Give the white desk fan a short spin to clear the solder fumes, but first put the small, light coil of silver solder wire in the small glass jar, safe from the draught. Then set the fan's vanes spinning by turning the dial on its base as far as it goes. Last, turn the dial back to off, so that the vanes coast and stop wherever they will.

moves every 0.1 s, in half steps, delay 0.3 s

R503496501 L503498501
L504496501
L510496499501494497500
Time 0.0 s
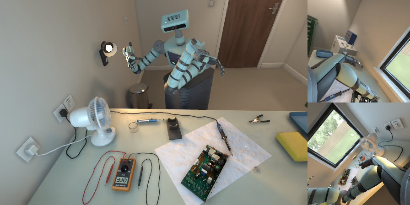C539 R466604489580505440441525424080t513490603i518589604m503590605e451656577 L562583401473530408404495527080t513510603i518411604m503410605e521636454

R503498501 L518494497504484492500e519514479
L529492493507476487500e533518465
L541488491507466483500e544518453
L551482495507454477500e556520445
L555474502506442473500e570520436
L558464511502432468500e585518431
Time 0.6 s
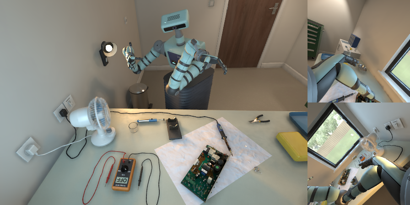C539 R466604489580505440441525424080t513490603i518589604m503590605e451656577 L567582400489535407401501512080t513510603i518411604m503410605e527638447

L555454522498422461500e600514431
L544442534490414455500e615506432
L526434544482406449500e629494436
L499432551477400440500e638480444
L469434549472396429500e643466455
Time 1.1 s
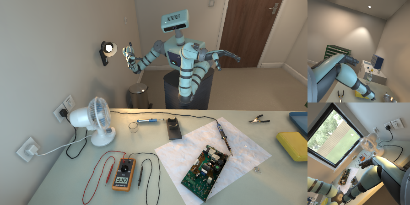C539 R466604489580505440441525424080t513490603i518589604m503590605e451656577 L584572403557529423419531451080t513510603i518411604m503410605e552640428

L439446540467392420500e645448469
L413470523462390413500e641430483
L401498500459394408500e631414497
L401526472454396401500e616398508
L416552445451400396500e596386520
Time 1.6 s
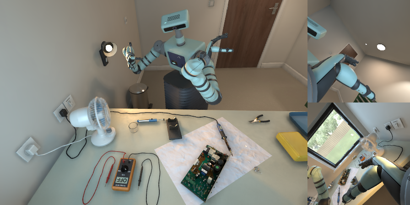C539 R466604489580505440441525424080t513490603i518589604m503590605e451656577 L576555418592463511523530407080t513510603i518411604m503410605e592628417

L446570421450406394500e572380528
L487572406452410394500e554376538
L527562399454414395500e532378542
L559542402458422400500e507388544
L582518415460428406500e493396544
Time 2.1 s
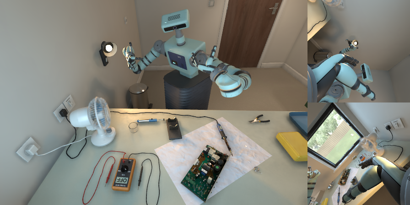C539 R467604489580505440441525424080t513490603i518589604m503590605e451656577 L551568405484444581574438472080t513510603i518411604m503410605e617597424

L596492432462434413500e483404545
L598466450466440425500e473418542
L588450468469448434500e468430537
L576444482472456444500e466444532
L558446492476464457500e469458527
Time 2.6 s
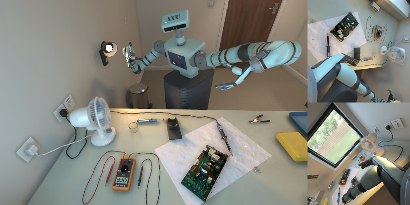C539 R467604489580505440441525424080t513490603i518589604m503590605e451656577 L572576377414530542484407534080t513510603i518411604m503410605e615569436

L542454499482474470500e472470519
L526466504490484480500e480482510
L512482505494492489500
hold
hold
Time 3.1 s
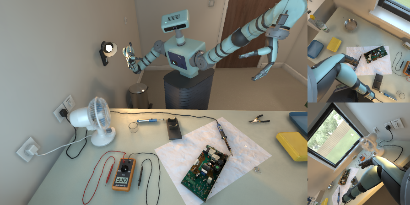C539 R466604489580505440441525424080t513490603i518589604m503590605e451656577 L587565373424565508442428538080t513510603i518411604m503410605e608558443

hold
hold
hold
L502496506
L502494508
L500494508
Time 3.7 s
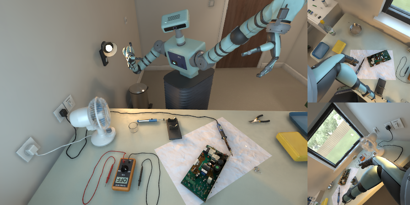C539 R467604489580505440441525424080t513490603i518589604m503590605e451656577 L587564373426567505439430538080t513510603i518411604m503410605e608558443

hold
hold
hold
Li499500500m500504500
Li498500500m500524497
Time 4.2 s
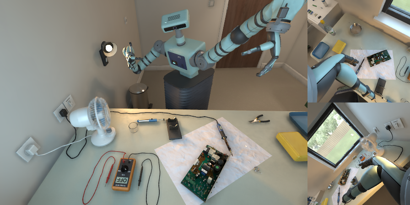C539 R467604489580505440441525424080t513490603i518589604m503590605e451656577 L588564373426567505439430538080t513510603i518411604m503410605e608557444

Li496500500m501545480
Li496500500m501546466
Lm501530461
Lm501512475
hold
Lm500501496
L503500503t500498501i500502501
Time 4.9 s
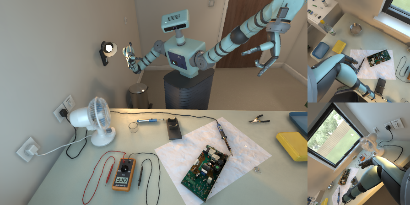C539 R467604489580505440441525424080t513490603i518589604m503590605e451656577 L588564373426567505439430538061t513510603i513412604m504462570e608557444

L511526494494500495500t500493501i500507500m500500498
L520556483489500491500t500490498i499512494
L524574478486502488500t500488494i500512490
L523584474483502486500i500511487
L523586472483502486500i501510491
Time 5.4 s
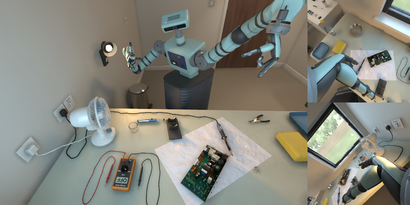C539 R466604489580505440441525424080t513490603i518589604m503590605e451656577 L589569372428569504438433540055t513508604i513417605m505464563e616559445

L523586474483502486500t497501492i500506495
L523586474483500486500
L525584473483500486500t499501488i500503500
L527586473483500486500t499494491
L527586473483502486500t500498500i501503500
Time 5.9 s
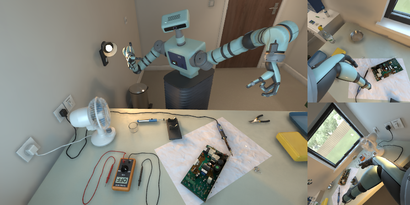C539 R466604489580505440441525424080t513490603i518589604m503590605e451656577 L596593363437577494431448550031t514492602i513434591m505464562e629568448

L527584473483502486500t501487499i502512496m500500498
L527586473483500486500t500499498i500500499m500499500
L525586473483500485500t500500497i499498501m500500501e500520481
L525586471483500485500t500503497i499494502m500500501e497522476
L525586471483500485500t500499499e489522472
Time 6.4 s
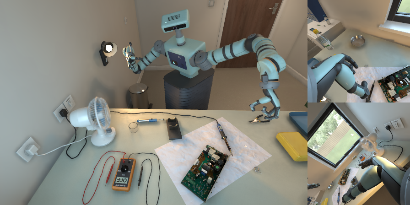C539 R467604489580505440441525424080t513490603i518589604m503590605e451656577 L603619354446582482427465558021t513486594i514441590m505463561e632572447

L523586472483502485500
L520586471481502485500
L521586468481500485500
L518576471483500486500
L514562479486500488500
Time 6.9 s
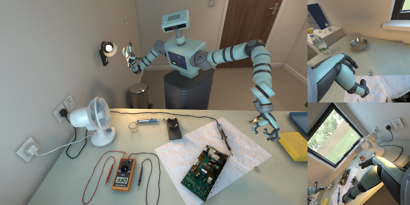C539 R466604489580505440441525424080t513490603i518589604m503590605e451656577 L610647344458585468424487563023t513485591i514437591m505463562e630578440

L508534487489500491500
L503508497
hold
hold
hold
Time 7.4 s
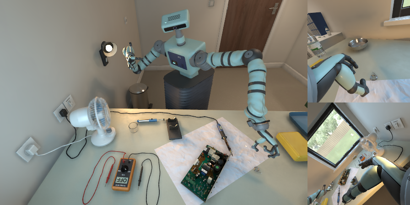C539 R467604489580505440441525424080t513490603i518589604m503590605e451656577 L613662339465585460424500565023t513485591i514437591m505463562e625585433

hold
L500496500
hold
L500494500
hold
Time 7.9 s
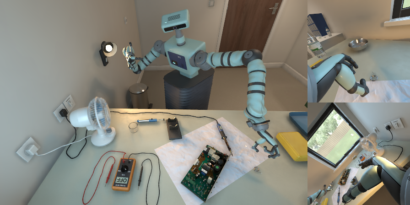C539 R467604489580505440441525424080t513490603i518589604m503590605e451656577 L614662339466585459424500564023t513485591i514437591m505463562e625585433

L501496502
hold
L494506495
L482526476499498503500
L475540466497498503500
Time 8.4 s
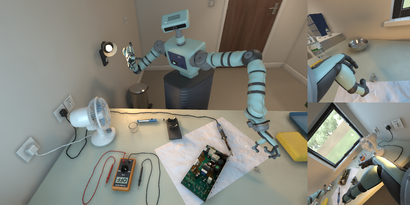C539 R467604489580505440441525424080t513490603i518589604m503590605e451656577 L614662338466585459423500564023t513485591i514437591m505463562e625585432

L475544468497498503500
L483540480496498501500
L496532495
L504520505498500501500
hold
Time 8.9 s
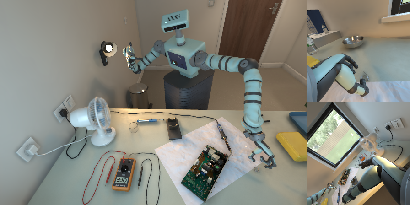C539 R466604489580505440441525424080t513490603i518589604m503590605e451656577 L608673330465583457423500563023t513485591i514437591m505463562e619595425

L501498504
hold
hold
L496500499
L491504497
L492506496
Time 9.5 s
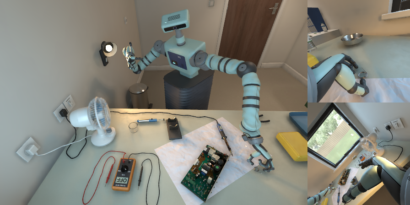C539 R467604489580505440441525424080t513490603i518589604m503590605e451656577 L609676331464583457423500563023t513485591i514437591m505463562e618597424

L497504497
hold
hold
hold
Lt501495500i501505500
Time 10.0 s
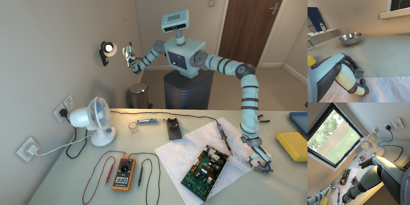C539 R467604489580505440441525424080t513490603i518589604m503590605e451656577 L607678329464583457423500563023t513485591i514437591m505463562e617599423

hold
hold
Lt500496500i500505500
Li500505500
Li500505500
Lt500497500i501505500
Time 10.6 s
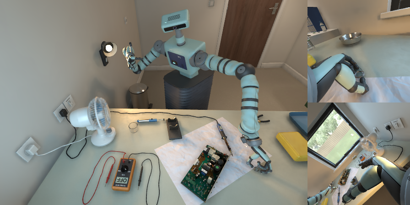C539 R467604489580505440441525424080t513490603i518589604m503590605e451656577 L607678329464583457423500563016t514482591i514442591m505463562e617599423

Lt500496500i501505500
Lt500495500i501505500
Lt500495500i500505500
Lt500498499i500502499
Lt500495498i501505498m500500498
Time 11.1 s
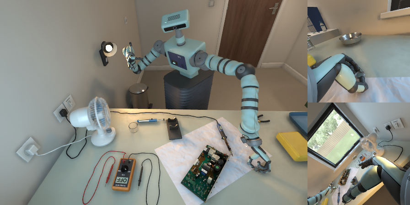C539 R467604489580505440441525424080t513490603i518589604m503590605e451656577 L607678329464583457423500563010t515478591i515449592m505463562e617599423

L499496503m500500497
L499488503
L501480502i500504498m500500497
L501474504t500497498m500500497
L499464504
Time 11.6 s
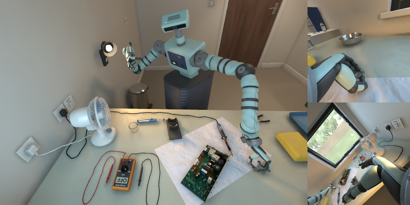C539 R467604489580505440441525424080t513490603i518589604m503590605e451656577 L607677329464583457423500563009t515477592i516449593m505463560e617599423

L499454504
L501458504t499498498
L501478502
hold
hold
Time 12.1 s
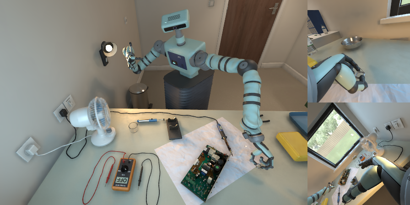C539 R467604489580505440441525424080t513490603i518589604m503590605e451656577 L607668330465583457423500563009t515477591i515448593m505463557e619594426

hold
L482474508499512504500
L459452515501524510500
L441446525502530512500
L427448529501532510500
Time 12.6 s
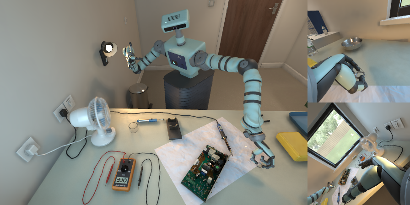C539 R467604489580505440441525424080t513490603i518589604m503590605e451656577 L605666330462582458425499566009t515477591i515448593m505463557e620593426

L418454534501530510500
L413462538501528510500t499497498i501506497
L410468541500526508500m500500499
L411474543500524506500
L411476543500522506500t500496498m500499498
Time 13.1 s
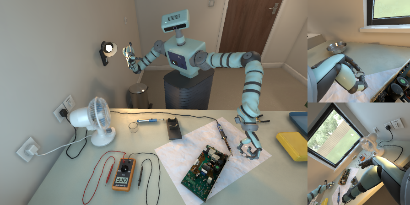C539 R467604489580505440441525424080t513490603i518589604m503590605e451656577 L582653339443578473448491585009t515477591i515448593m505463557e624586431

L409480543499520504500
L409484545501518504500t500497498
L409486545501518504500
L407488546499518503500t499498499i501505498m500500501
L407492546499518503500m500501501
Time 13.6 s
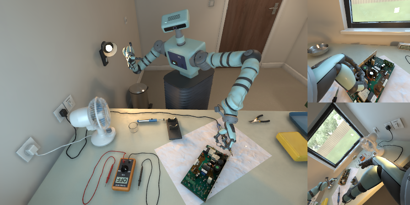C539 R467604489580505440441525424080t513490603i518589604m503590605e451656577 L559648349437576484464490593009t515477591i515448593m505462555e623585431

L409492545499516503500m500501502
L412494547499516503500
L410496547498514501500
L410496547498514501500e456524472
L410498547498514501500e449522472
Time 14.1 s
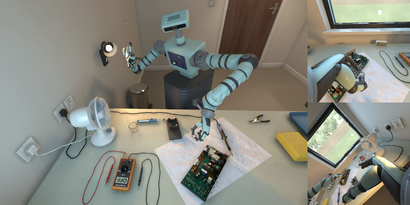C539 R467604489580505440441525424080t513490603i518589604m503590605e451656577 L533647361434575494480490597009t514477591i515448593m505463557e617589426

L410498547498514501500e445522473
L411502549497514499500
L412504548497512499500
L412506548497512499500
L411506551497512497500
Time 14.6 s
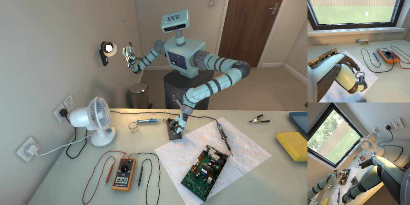C539 R466604489580505440441525424080t513490603i518589604m503590605e451656577 L508648374434575501493492599009t514477591i515448593m505463557e605595419

L411506551497512497500
L413508550497512497500
L415510550497512497500
L413512550494512495500
L414516552494512495500
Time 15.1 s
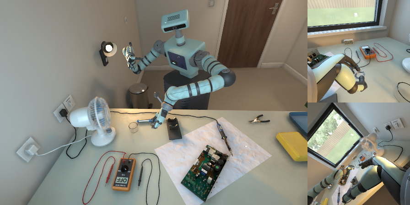C539 R466604489580505440441525424080t513490603i518589604m503590605e451656577 L483651388437577507504495600009t514477591i515448593m505463557e585603415

L418518551494512495500
L428518546494512494500
L443514539494510494500e432508517
L469506522t501498499
L492498509
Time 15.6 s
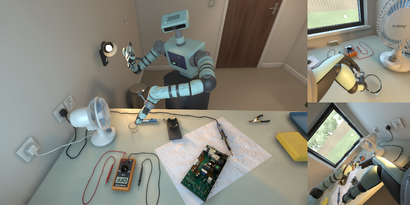C539 R466604489580505440441525424080t513490603i518589604m503590605e451656577 L458657402443582510516499599009t514477591i515448593m505463557e563608417

hold
Lt500498498
hold
hold
L502498499
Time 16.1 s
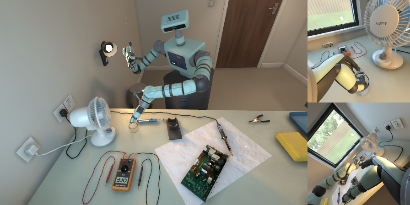C539 R467604489580505440441525424080t513490603i518589604m503590605e451656577 L456658404444582510517500598009t515477592i515448593m505463557e558608418

hold
hold
hold
R501500502e496496508 L503494501
R500508500e481490527 L503492501
R500518500e472490536 Le496512495
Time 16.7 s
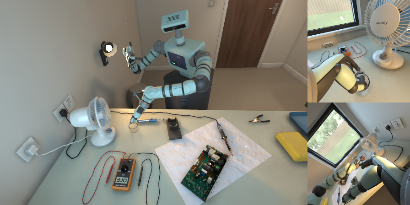C539 R466604489580505440441525424080t513490603i518589604m503590605e451656577 L456658404444582510517500599009t515477591i515448593m505463557e558608418

R498524501e466498532 L501494502e497518490
R498528501e466506525 Le498522486
R500532500501500497500e466512519 Le498524486
R503532501e468514517 Le498526486
R503532503e469518514 Le498528486
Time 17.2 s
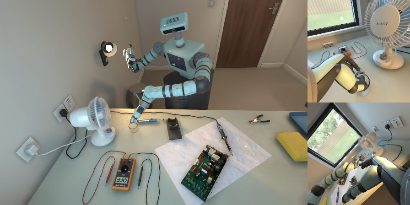C539 R466609489580505440441526424080t513490603i518589604m503590605e444656585 L456657404444582510517500599009t515477591i515448593m505463557e559611416

R503528503e470516512 L503494503e496528487
R503524501499500503500e473512509 L501498504e494526489
R503518503e480508509 L501496502e493522492
R504510505e484500510 L502496499e494518494
R506500504e489492510 L503498501e495512498
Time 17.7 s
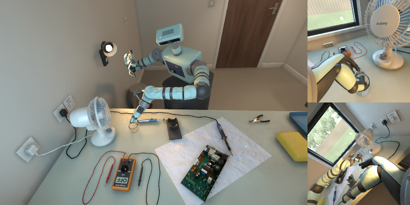C539 R466619489580505440441527424080t513490603i518589604m503590605e435659589 L456658404444582510517500599009t515477591i515448593m505463557e559618412

R505496502498500501500e496490508
hold
hold
hold
hold
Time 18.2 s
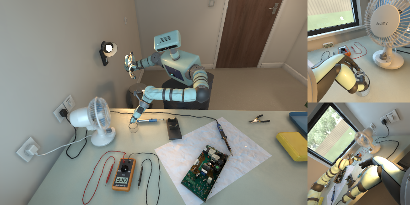C539 R466621489579505440440525424080t513490603i518589604m503590605e433657592 L456657404443582510517500599009t515477591i515448593m505463557e559620411

L504516501
L506534500
L506536500
L504530501
L503522501
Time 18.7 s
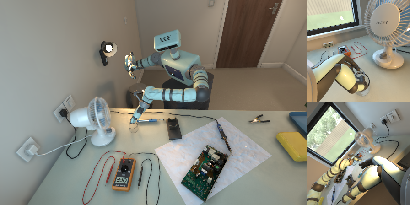C539 R466621489580505440440525424080t513490603i518589604m503590605e433657592 L456660404444582510517500599009t515477591i515448593m505463557e559622411

L503516501t499498499i501504498
L503508501t499499500i500501500
Lt500501500i500499500
Lt500502500
Lt500503500i499497500
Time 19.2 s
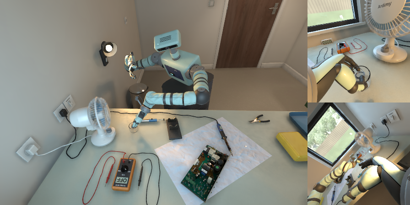C539 R466621489580505440440525424080t513490603i518589604m503590605e433657592 L457668403444582510517500599009t515477591i515448593m505463557e559625410

Lt499504499i499493499m500500502
Li499494499m500500503
hold
L501494502
L501486502
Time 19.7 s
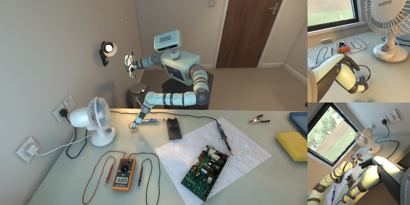C539 R466621489580505440440525424080t513490603i518589604m503590605e433657592 L457668403444582510517500599014t514480591i514444592m505463558e559625410

L503474501t500499500
L503460501t500498500m500500502
L503454501i500501500
L501466502m500500502
Lt500499500
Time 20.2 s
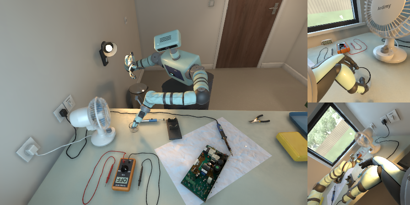C539 R466621489580505440440525424080t513490603i518589604m503590605e433657592 L457664403444582510517500599016t514481590i514441592m505463560e560622410

Lm500500501
R503496501
hold
L503496501t500502503i499497504
Lt500510511i498487512
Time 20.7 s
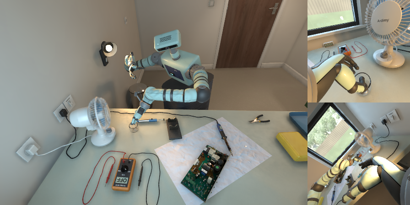C539 R466621489580505440440525424080t513490603i518589604m503590605e433657592 L456659403444582510517500599014t514479590i514442592m505464562e560621411

Lt500522514i499476513
Lt501526510i500476508
Lt500522504i501482501
Lt499512499
Lt498506499i500496499
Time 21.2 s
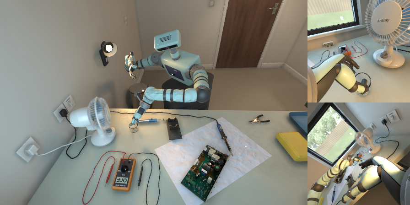C539 R466621489580505440440525424080t513490603i518589604m503590605e433657592 L456659403444582510517500599043t514498604i512420605m505463562e560621411

hold
L500498500499500503500t499493501i500502501
L491498499498496511500t500487501i500508501
L480500496499490522500t500485501i500511501
L473502495499484528500t500488500i500511501
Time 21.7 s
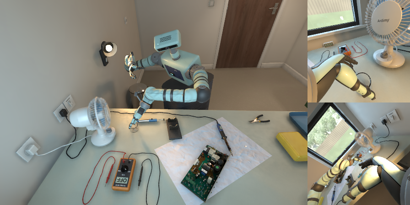C539 R466621489580505440440525424080t513490603i518589604m503590605e433657592 L456659403443582510517500599060t513510603i513411604m505463562e560621411

L467502497497482528500t500489500i500512500e465498508
L465502504496484527500t500494500i500512500e451432523
L468500507498482524500t500494500i500503500e431388545
L475496500497478522500t501481497i501515499m500500498e412390564
L474498492497472522500t500499500i500503500m500499500e407426568
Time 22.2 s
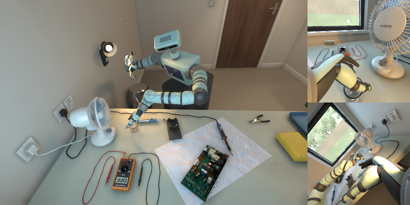C539 R466621489579505440440525424080t513490603i518589604m503590605e433657592 L448660402427568501505504600034t513491605i513427605m505463562e553617413

L468498492500468519500t501486498i502519497m500500499e415476559
L465500497501468515500t499508501i499496500m500500501
L466506501501466510500
L466510501504464505500
L468510500505468502500
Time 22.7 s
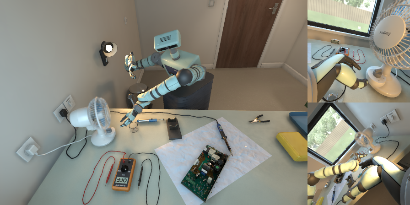C539 R466621489580505440440525424080t513490603i518589604m503590605e433657592 L439659401416551481481505598015t513480604i514442605m505463562e532601428

L477508500506472500500
L487504500504482499500
L497502499
L502498499500498500500
hold
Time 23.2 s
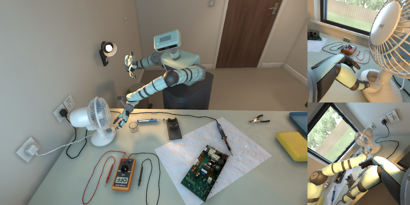C539 R466621489579505440440525424080t513490603i518589604m503590605e433657592 L430662400423550459453500588026t512488605i512434605m505463562e518609438

hold
L494500496
L481504488
L473506484
L476506485t500498500i500501500
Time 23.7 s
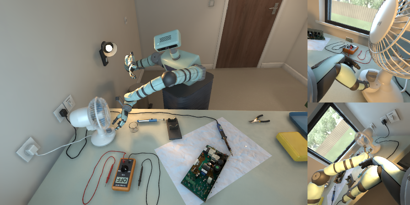C539 R466621490579505440440525424080t513490603i518589604m503590605e433657592 L429663400424550458452500588026t512488605i512434605m505463562e517610438

L481502488t500493500i500505500
L484500491
L492500494i500505500
Lt500495500i500505500
Lt500495500i500505500
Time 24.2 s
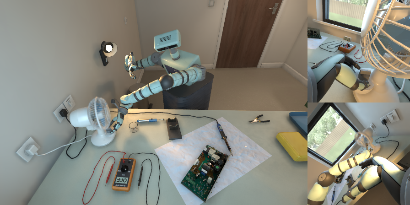C539 R466621489580505440440525424080t513490603i518589604m503590605e433657592 L422665395424550458452500588020t512483605i512437605m505463562e512618442

Li500505500
L504496501501498502500t501491498i501508498
Lt502477492i503522492m500500498
L504496499500508500500t505464483i506534483m500500497
L505496496500524500500t505462481i507535482
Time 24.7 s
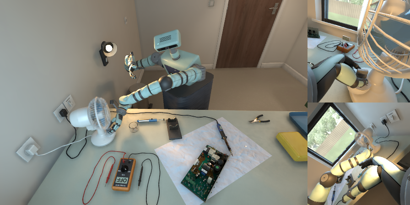C539 R466621489580505440440525424080t513490603i518589604m503590605e433657592 L421665395424550458451500587015t512480605i512441606m505463562e512619442

L507496496500532500500t505462481i507536482m500500497
L506496494500534500500m500500497
L506496494500536500500
L506496494501536502500m500500497
L504496494501536502500
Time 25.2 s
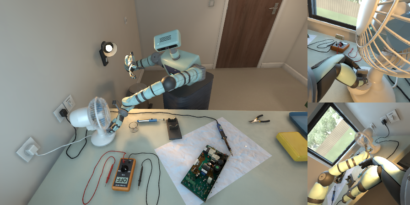C539 R466621490580505440440525424080t513490603i518589604m503590605e433657592 L421665395416550477474500596013t513478605i513443605m505463558e518616435

L504496494500538500500
L504496494500538500500m500500498
L504496494500536500500
L504496492500536500500
L504496492501536502500m500499498
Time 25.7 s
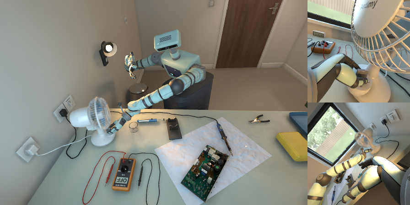C539 R466621489580505440440525424080t513490603i518589604m503590605e433657592 L421665395414550507508500600013t513479605i513443605m505463555e529616425

L504496492501536502500
L502496493500536500500
L502498493500536500500
L502496493501536502500t504463482i506533483
L502496495501528502500t501480494i502517494e469520519
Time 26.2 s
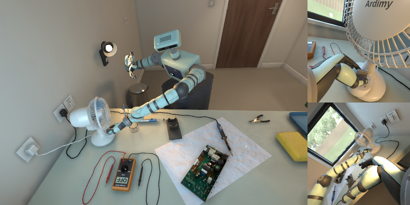C539 R466621489579505440440525424080t513490603i518589604m503590605e433657592 L421665394420550533538500592014t513479605i513444605m505462552e532620422

L503496497498518501500t500499500i500499500
L504494499498510501500t500501500
Lt500501500i500498500
Lt500501499i500498500
Lt500501499i500497500
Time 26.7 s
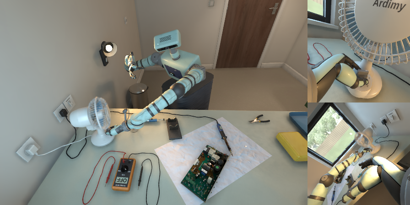C539 R466621489580505440440525424080t513490603i518589604m503590605e433657592 L421665394430550551558500581017t513482605i513443605m505462552e528622425

L505496502500490500500t500506499i500493500m500501504
L506498504500478500500m500500505
L506498506500470500500t499503500i500496500m500500505
L507498508500464500500t499500500m500500505
L507498508500464500500t499498500m500500505
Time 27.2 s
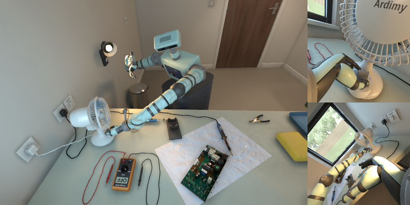C539 R466621489580505440440525424080t513490603i518589604m503590605e433657592 L421665394424550543549500587026t513488604i513436605m505463556e530620424

L504498507500464500500t500498500m500501504
L504496507500464500500
L504496507500464500500
L502496506500464500500m500500501
L502496506500464500500
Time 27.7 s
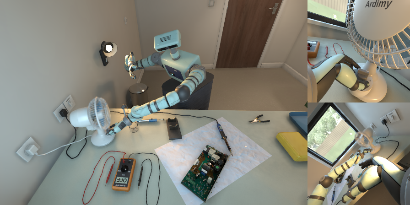C539 R466621489580505440440525424080t513490603i518589604m503590605e433657592 L421665394415550517520500598024t513486604i513435605m505463562e534623420

L502496506500464500500
L503498508500464500500e455494535
L503498508500464500500e449490543
L500498506500464500500e447494550
L499496504500464500500e445500555
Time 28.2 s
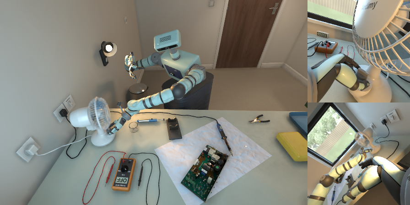C539 R466621489580505440440525424080t513490603i518589604m503590605e433657592 L422665395414550485483500598024t513486604i513435605m505463563e526621426

L502496506499464498500
L502494506499470498500t500495500i500504500e456514551
L501496504500480500500
L503496503498490501500
Lt500496500i500504500
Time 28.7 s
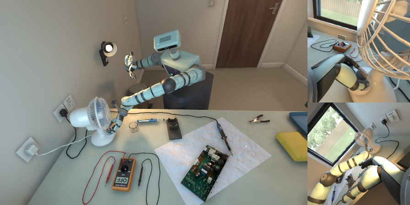C539 R466621489580505440440525424080t513490603i518589604m503590605e433657592 L421665395423550461455500589023t513486604i513436605m505463563e514619439

Lt500496500
Lt500499500i500504500
L504496499500508500500i500499500
L505496496500522500500t501485496i502515496m500500498
L505496496501532502500t503471489i504528489m500500497
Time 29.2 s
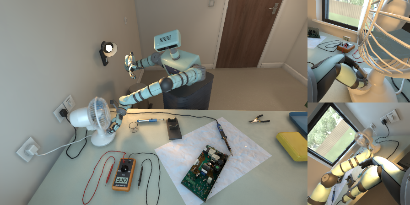C539 R466621489580505440440525424080t513490603i518589604m503590605e433657592 L421665395424550457451501587016t513481605i513440605m505463563e512620441

L507496496501536502500t504463483i506535483
L507494496500536500500m500500497
L507492496500536500500t503464483m500500497
L507494496500536500500i504533483
L507496496500538500500m500500497
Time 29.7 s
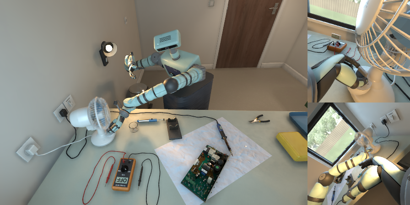C539 R466621489580505440440525424080t513490603i518589604m503590605e433657592 L421665395415549480477500597012t514479604i515444605m505463559e521617431

L507496496500538500500t505463482
L507496496500536500500
L506496494502536499500m500500498
L506498494502536499500
L506498494500536500500
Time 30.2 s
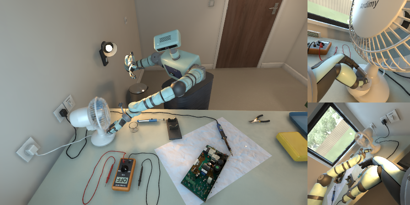C539 R466621489580505440440525424080t513490603i518589604m503590605e433657592 L421665395414550510511501599012t513479604i514444605m506463556e531619423

L506498492501536502500m500499498
L506498492501536502500
L506498492500536500500
L504496492500534500500
L504496492500530500500
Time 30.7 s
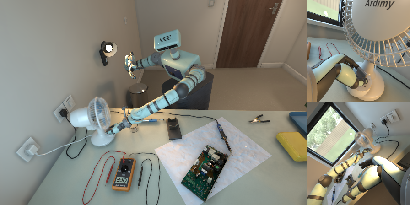C539 R466621490579505440440525424080t513490603i518589604m503590605e433657592 L421665394422550539545500590013t513479604i514444604m506462553e532620422

L506496494500522500500
hold
hold
hold
hold
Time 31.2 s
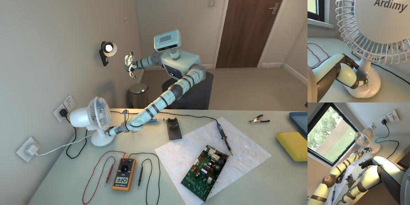C539 R466621490580505440440525424080t513490603i518589604m503590605e433657592 L421665394434550556564500577013t514480604i514445604m506462553e525626427

L508496497
hold
hold
hold
hold
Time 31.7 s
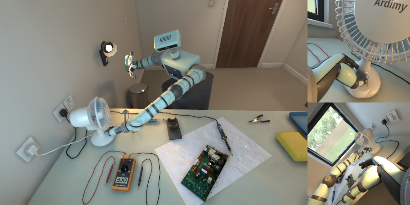C539 R466621490580505440440525424080t513490603i518589604m503590605e433657592 L421665394433550556564500577013t514480604i514445604m506462553e525626427

hold
hold
L508496497500496500500
L508496497501484502500
L510496499501472502500
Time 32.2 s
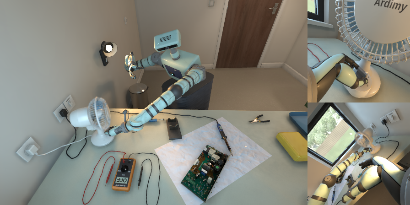C539 R466621490580505440440525424080t513490603i518589604m503590605e433657592 L421665394433550556564500577013t514480604i514445604m506462553e525626427

L511496501500464500500t505462481i505531484
L510498503499460498500
L510498503499460498500
L510498503500462500500e508518493
L510496503501462502500
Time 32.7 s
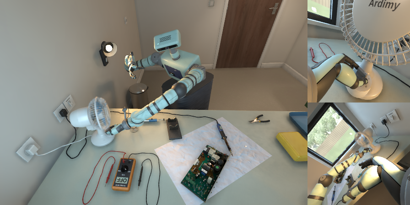C539 R466621490580505440440525424080t513490603i518589604m503590605e433657592 L421665394421550537543500590013t513479604i514445604m506462553e532621422

L508496504501462502500
L508496504502462499500
L508496504502462499500
L508496506500462500500
L506498506500462500500e454492537
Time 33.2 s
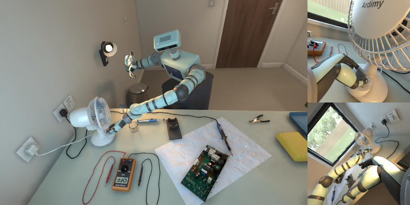C539 R466621489580505440440525424080t513490603i518589604m503590605e433657592 L421665395413549507508500600013t513479604i513444605m506462553e532622422

L506498506500460500500e447484548
L506496506500460500500e445488555
L504496507502462499500e447502554
L504496505502464499500t504471488i504526489
L506496504500472500500t502490498i501509498
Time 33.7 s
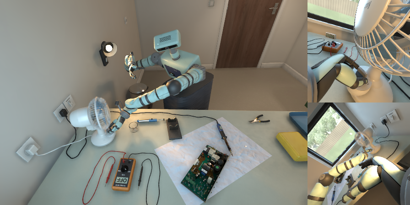C539 R466621489580505440440525424080t513490603i518589604m503590605e433657592 L421665395417549473469500595013t513479604i514444605m506462553e520618432

L506496504500482500500t501501500i501500500
Lt501501500i501499500
Lt501501500i500499500
Lt501502500i500499500
L504496501500502500500t501506500i500495500m500500501
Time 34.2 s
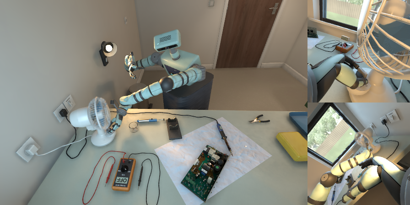C539 R466621489580505440440525424080t513490603i518589604m503590605e433657592 L421665395423549459453500588016t513481604i514441605m506462553e513619440

L504496499500514500500t500508500i500492500m500501505
L505496496500528500500t499505500i499493500m500502506
L507496496500536500500t499501500i499498500m500501506
L507496496500538500500m500500505
L505498496500538500500i500502500
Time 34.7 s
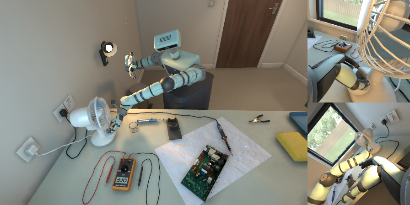C539 R466621490580505440440525424080t513490603i518589604m503590605e433657592 L421665395419550468463500593026t513488604i513434605m506463556e517618436

L504498494500538500500m500500503
L504496494500538500500
L505496496503538501500
L503496497503538501500
L502498495500538500500
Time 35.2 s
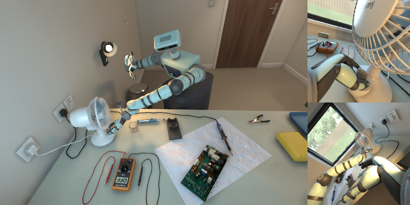C539 R466621489580505440440525424080t513490603i518589604m503590605e433657592 L421665394413550498498501600024t513487604i513435605m506464562e528617426

L502498495500536500500
L502498495500536500500
L501498496500538500500
L501496497501538502500
L501494497501538502500
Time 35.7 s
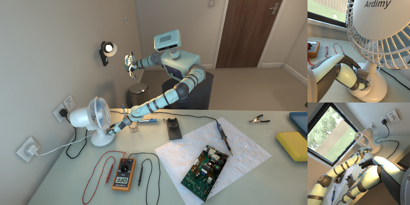C539 R466621489580505440440525424080t513490603i518589604m503590605e433657592 L421665394418550529533500594024t513486604i513435605m505464562e533620421

L502494499500536500500t500497500i500503500
L503496501500526500500t500495500i500505500
L503498503500516500500i500505500
Lt499500500i500505500
Li500505500
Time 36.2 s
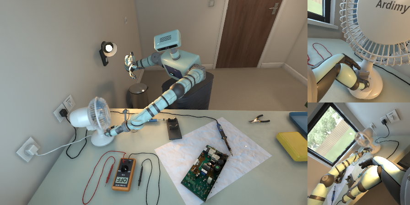C539 R466621489579505440440525424080t513490603i518589604m503590605e433657592 L421665393432549553561500579022t513485605i513438605m506464562e526624426

Lt500501500i500505500
L504496505500498500500i500505500
L506496504500486500500i500506500
L506496506499472503500t501492499i501507498
L507496508498466501500t501476494i503521492m500500498
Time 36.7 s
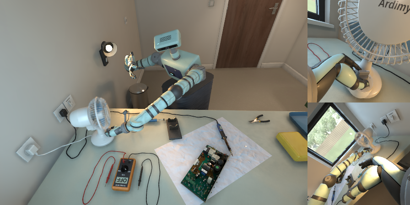C539 R466621489580505440440525424080t513490603i518589604m503590605e433657592 L421665393433550555563500577019t513485605i513444606m506464562e525626426

L508498510500466500500t503463486i506532482m500500497
L508500510502466499500t504461483i507535479
L507498508501464497500t505462483i508537478m500500497e513530487
L507498508499464498500m500500497e502528495
L504498507498464501500e489516506
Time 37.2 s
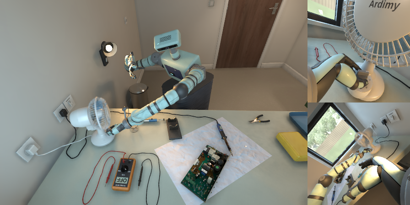C539 R466621489580505440440525424080t513490603i518589604m503590605e433657592 L421665394419549533538500593014t512481604i513446605m506464560e533622421

L504498507499464503500t505463484m500500497
L503498508501464502500
L503498508500464500500
L503498508500464500500m500500498e454494533
L501498508500464500500e451484542
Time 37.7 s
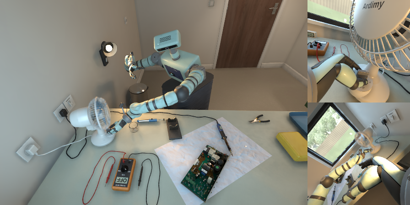C539 R466621489580505440440525424080t513490603i518589604m503590605e433657592 L421665394413550500501500600014t512481604i513446606m506464556e532624421

L501498508500464500500e449488547
L501498508500464500500m500499498e445496551
L501498508500464500500e445502555
L500498506500466500500e448508558
L498496507500470500500
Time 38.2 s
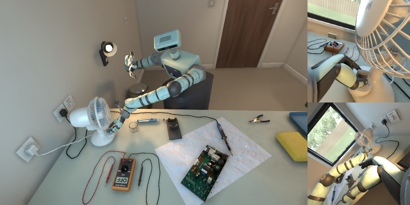C539 R466621489580505440440525424080t513490603i518589604m503590605e433657592 L422665394417550474470500595014t512481604i513445606m506463554e521620431

L500496506500482500500
hold
hold
hold
hold
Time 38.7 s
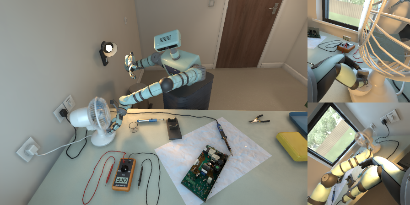C539 R466621489580505440440525424080t513490603i518589604m503590605e433657592 L422665395425550457451500587014t513481604i513445606m506463553e513620440

Lt505465485i507536480
Lt502482495i503519493
L504496505t500501500i500500501
Li500499500
Lt500502500i500499500
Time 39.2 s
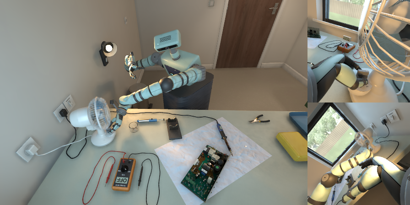C539 R466621489580505440440525424080t513490603i518589604m503590605e433657592 L422665395425550457451500587014t513481604i513445606m506463553e513620441

Lt500502500i500500499
L505494502t500504500i500499499
L521490512t500507500i500492499m500501504
L542484524i500490499m500500505
L554476534502500495500t500503500i500492499m500500505
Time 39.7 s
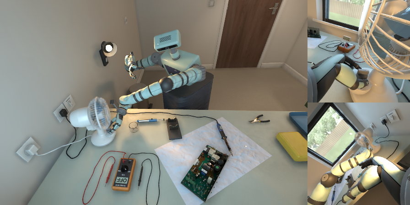C539 R466621489580505440440525424080t513490603i518589604m503590605e433657592 L422665396424550458451500587020t513484604i513440606m506463553e513620440

L559468541508500487500i500498500m500500505
L554458547512500479500m500500505
L547450551513500476500
L542448547513500476500
L536452536512500479500
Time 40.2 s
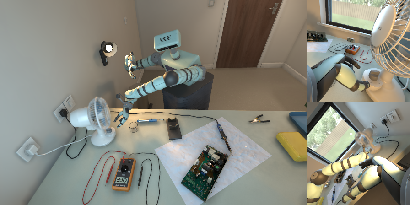C539 R466621489580505440441525424080t513490603i518589604m503590605e433657592 L435658405429558460451500587028t513488604i513433605m506463560e522604436

L522470520508500487500
L508488506
hold
hold
hold
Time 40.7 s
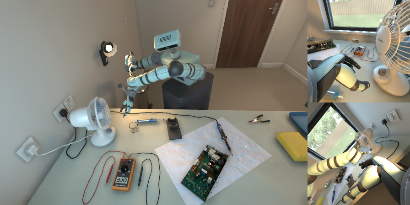C539 R466621489580505440440525424080t513490603i518589604m503590605e433657592 L442650413438571466452500588028t513488604i513433605m506463562e526594437

hold
L504496499
L504496499
hold
hold
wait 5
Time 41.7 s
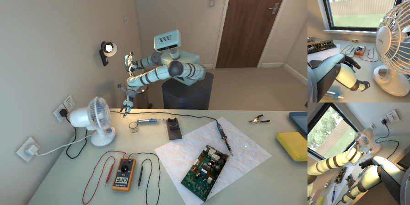C539 R466621489580505440440525424080t513490603i518589604m503590605e433657592 L443650413438571466452500588028t513488604i513433605m506463562e527593437

hold
hold
hold
hold
hold
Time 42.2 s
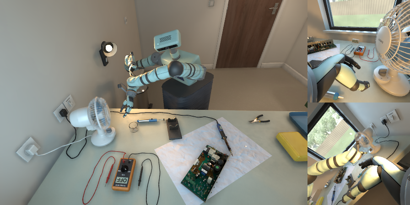C539 R466621489580505440440525424080t513490603i518589604m503590605e433657592 L443650413438571466452500588028t513488604i513433605m506463562e526593437

hold
hold
hold
hold
hold
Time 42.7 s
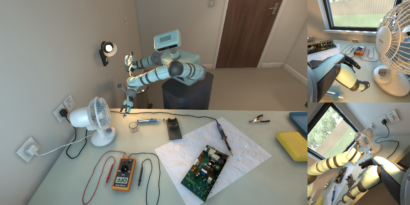C539 R466621489580505440440525424080t513490603i518589604m503590605e433657592 L443650413438571466452500588028t513488604i513433605m506463562e526593437

done
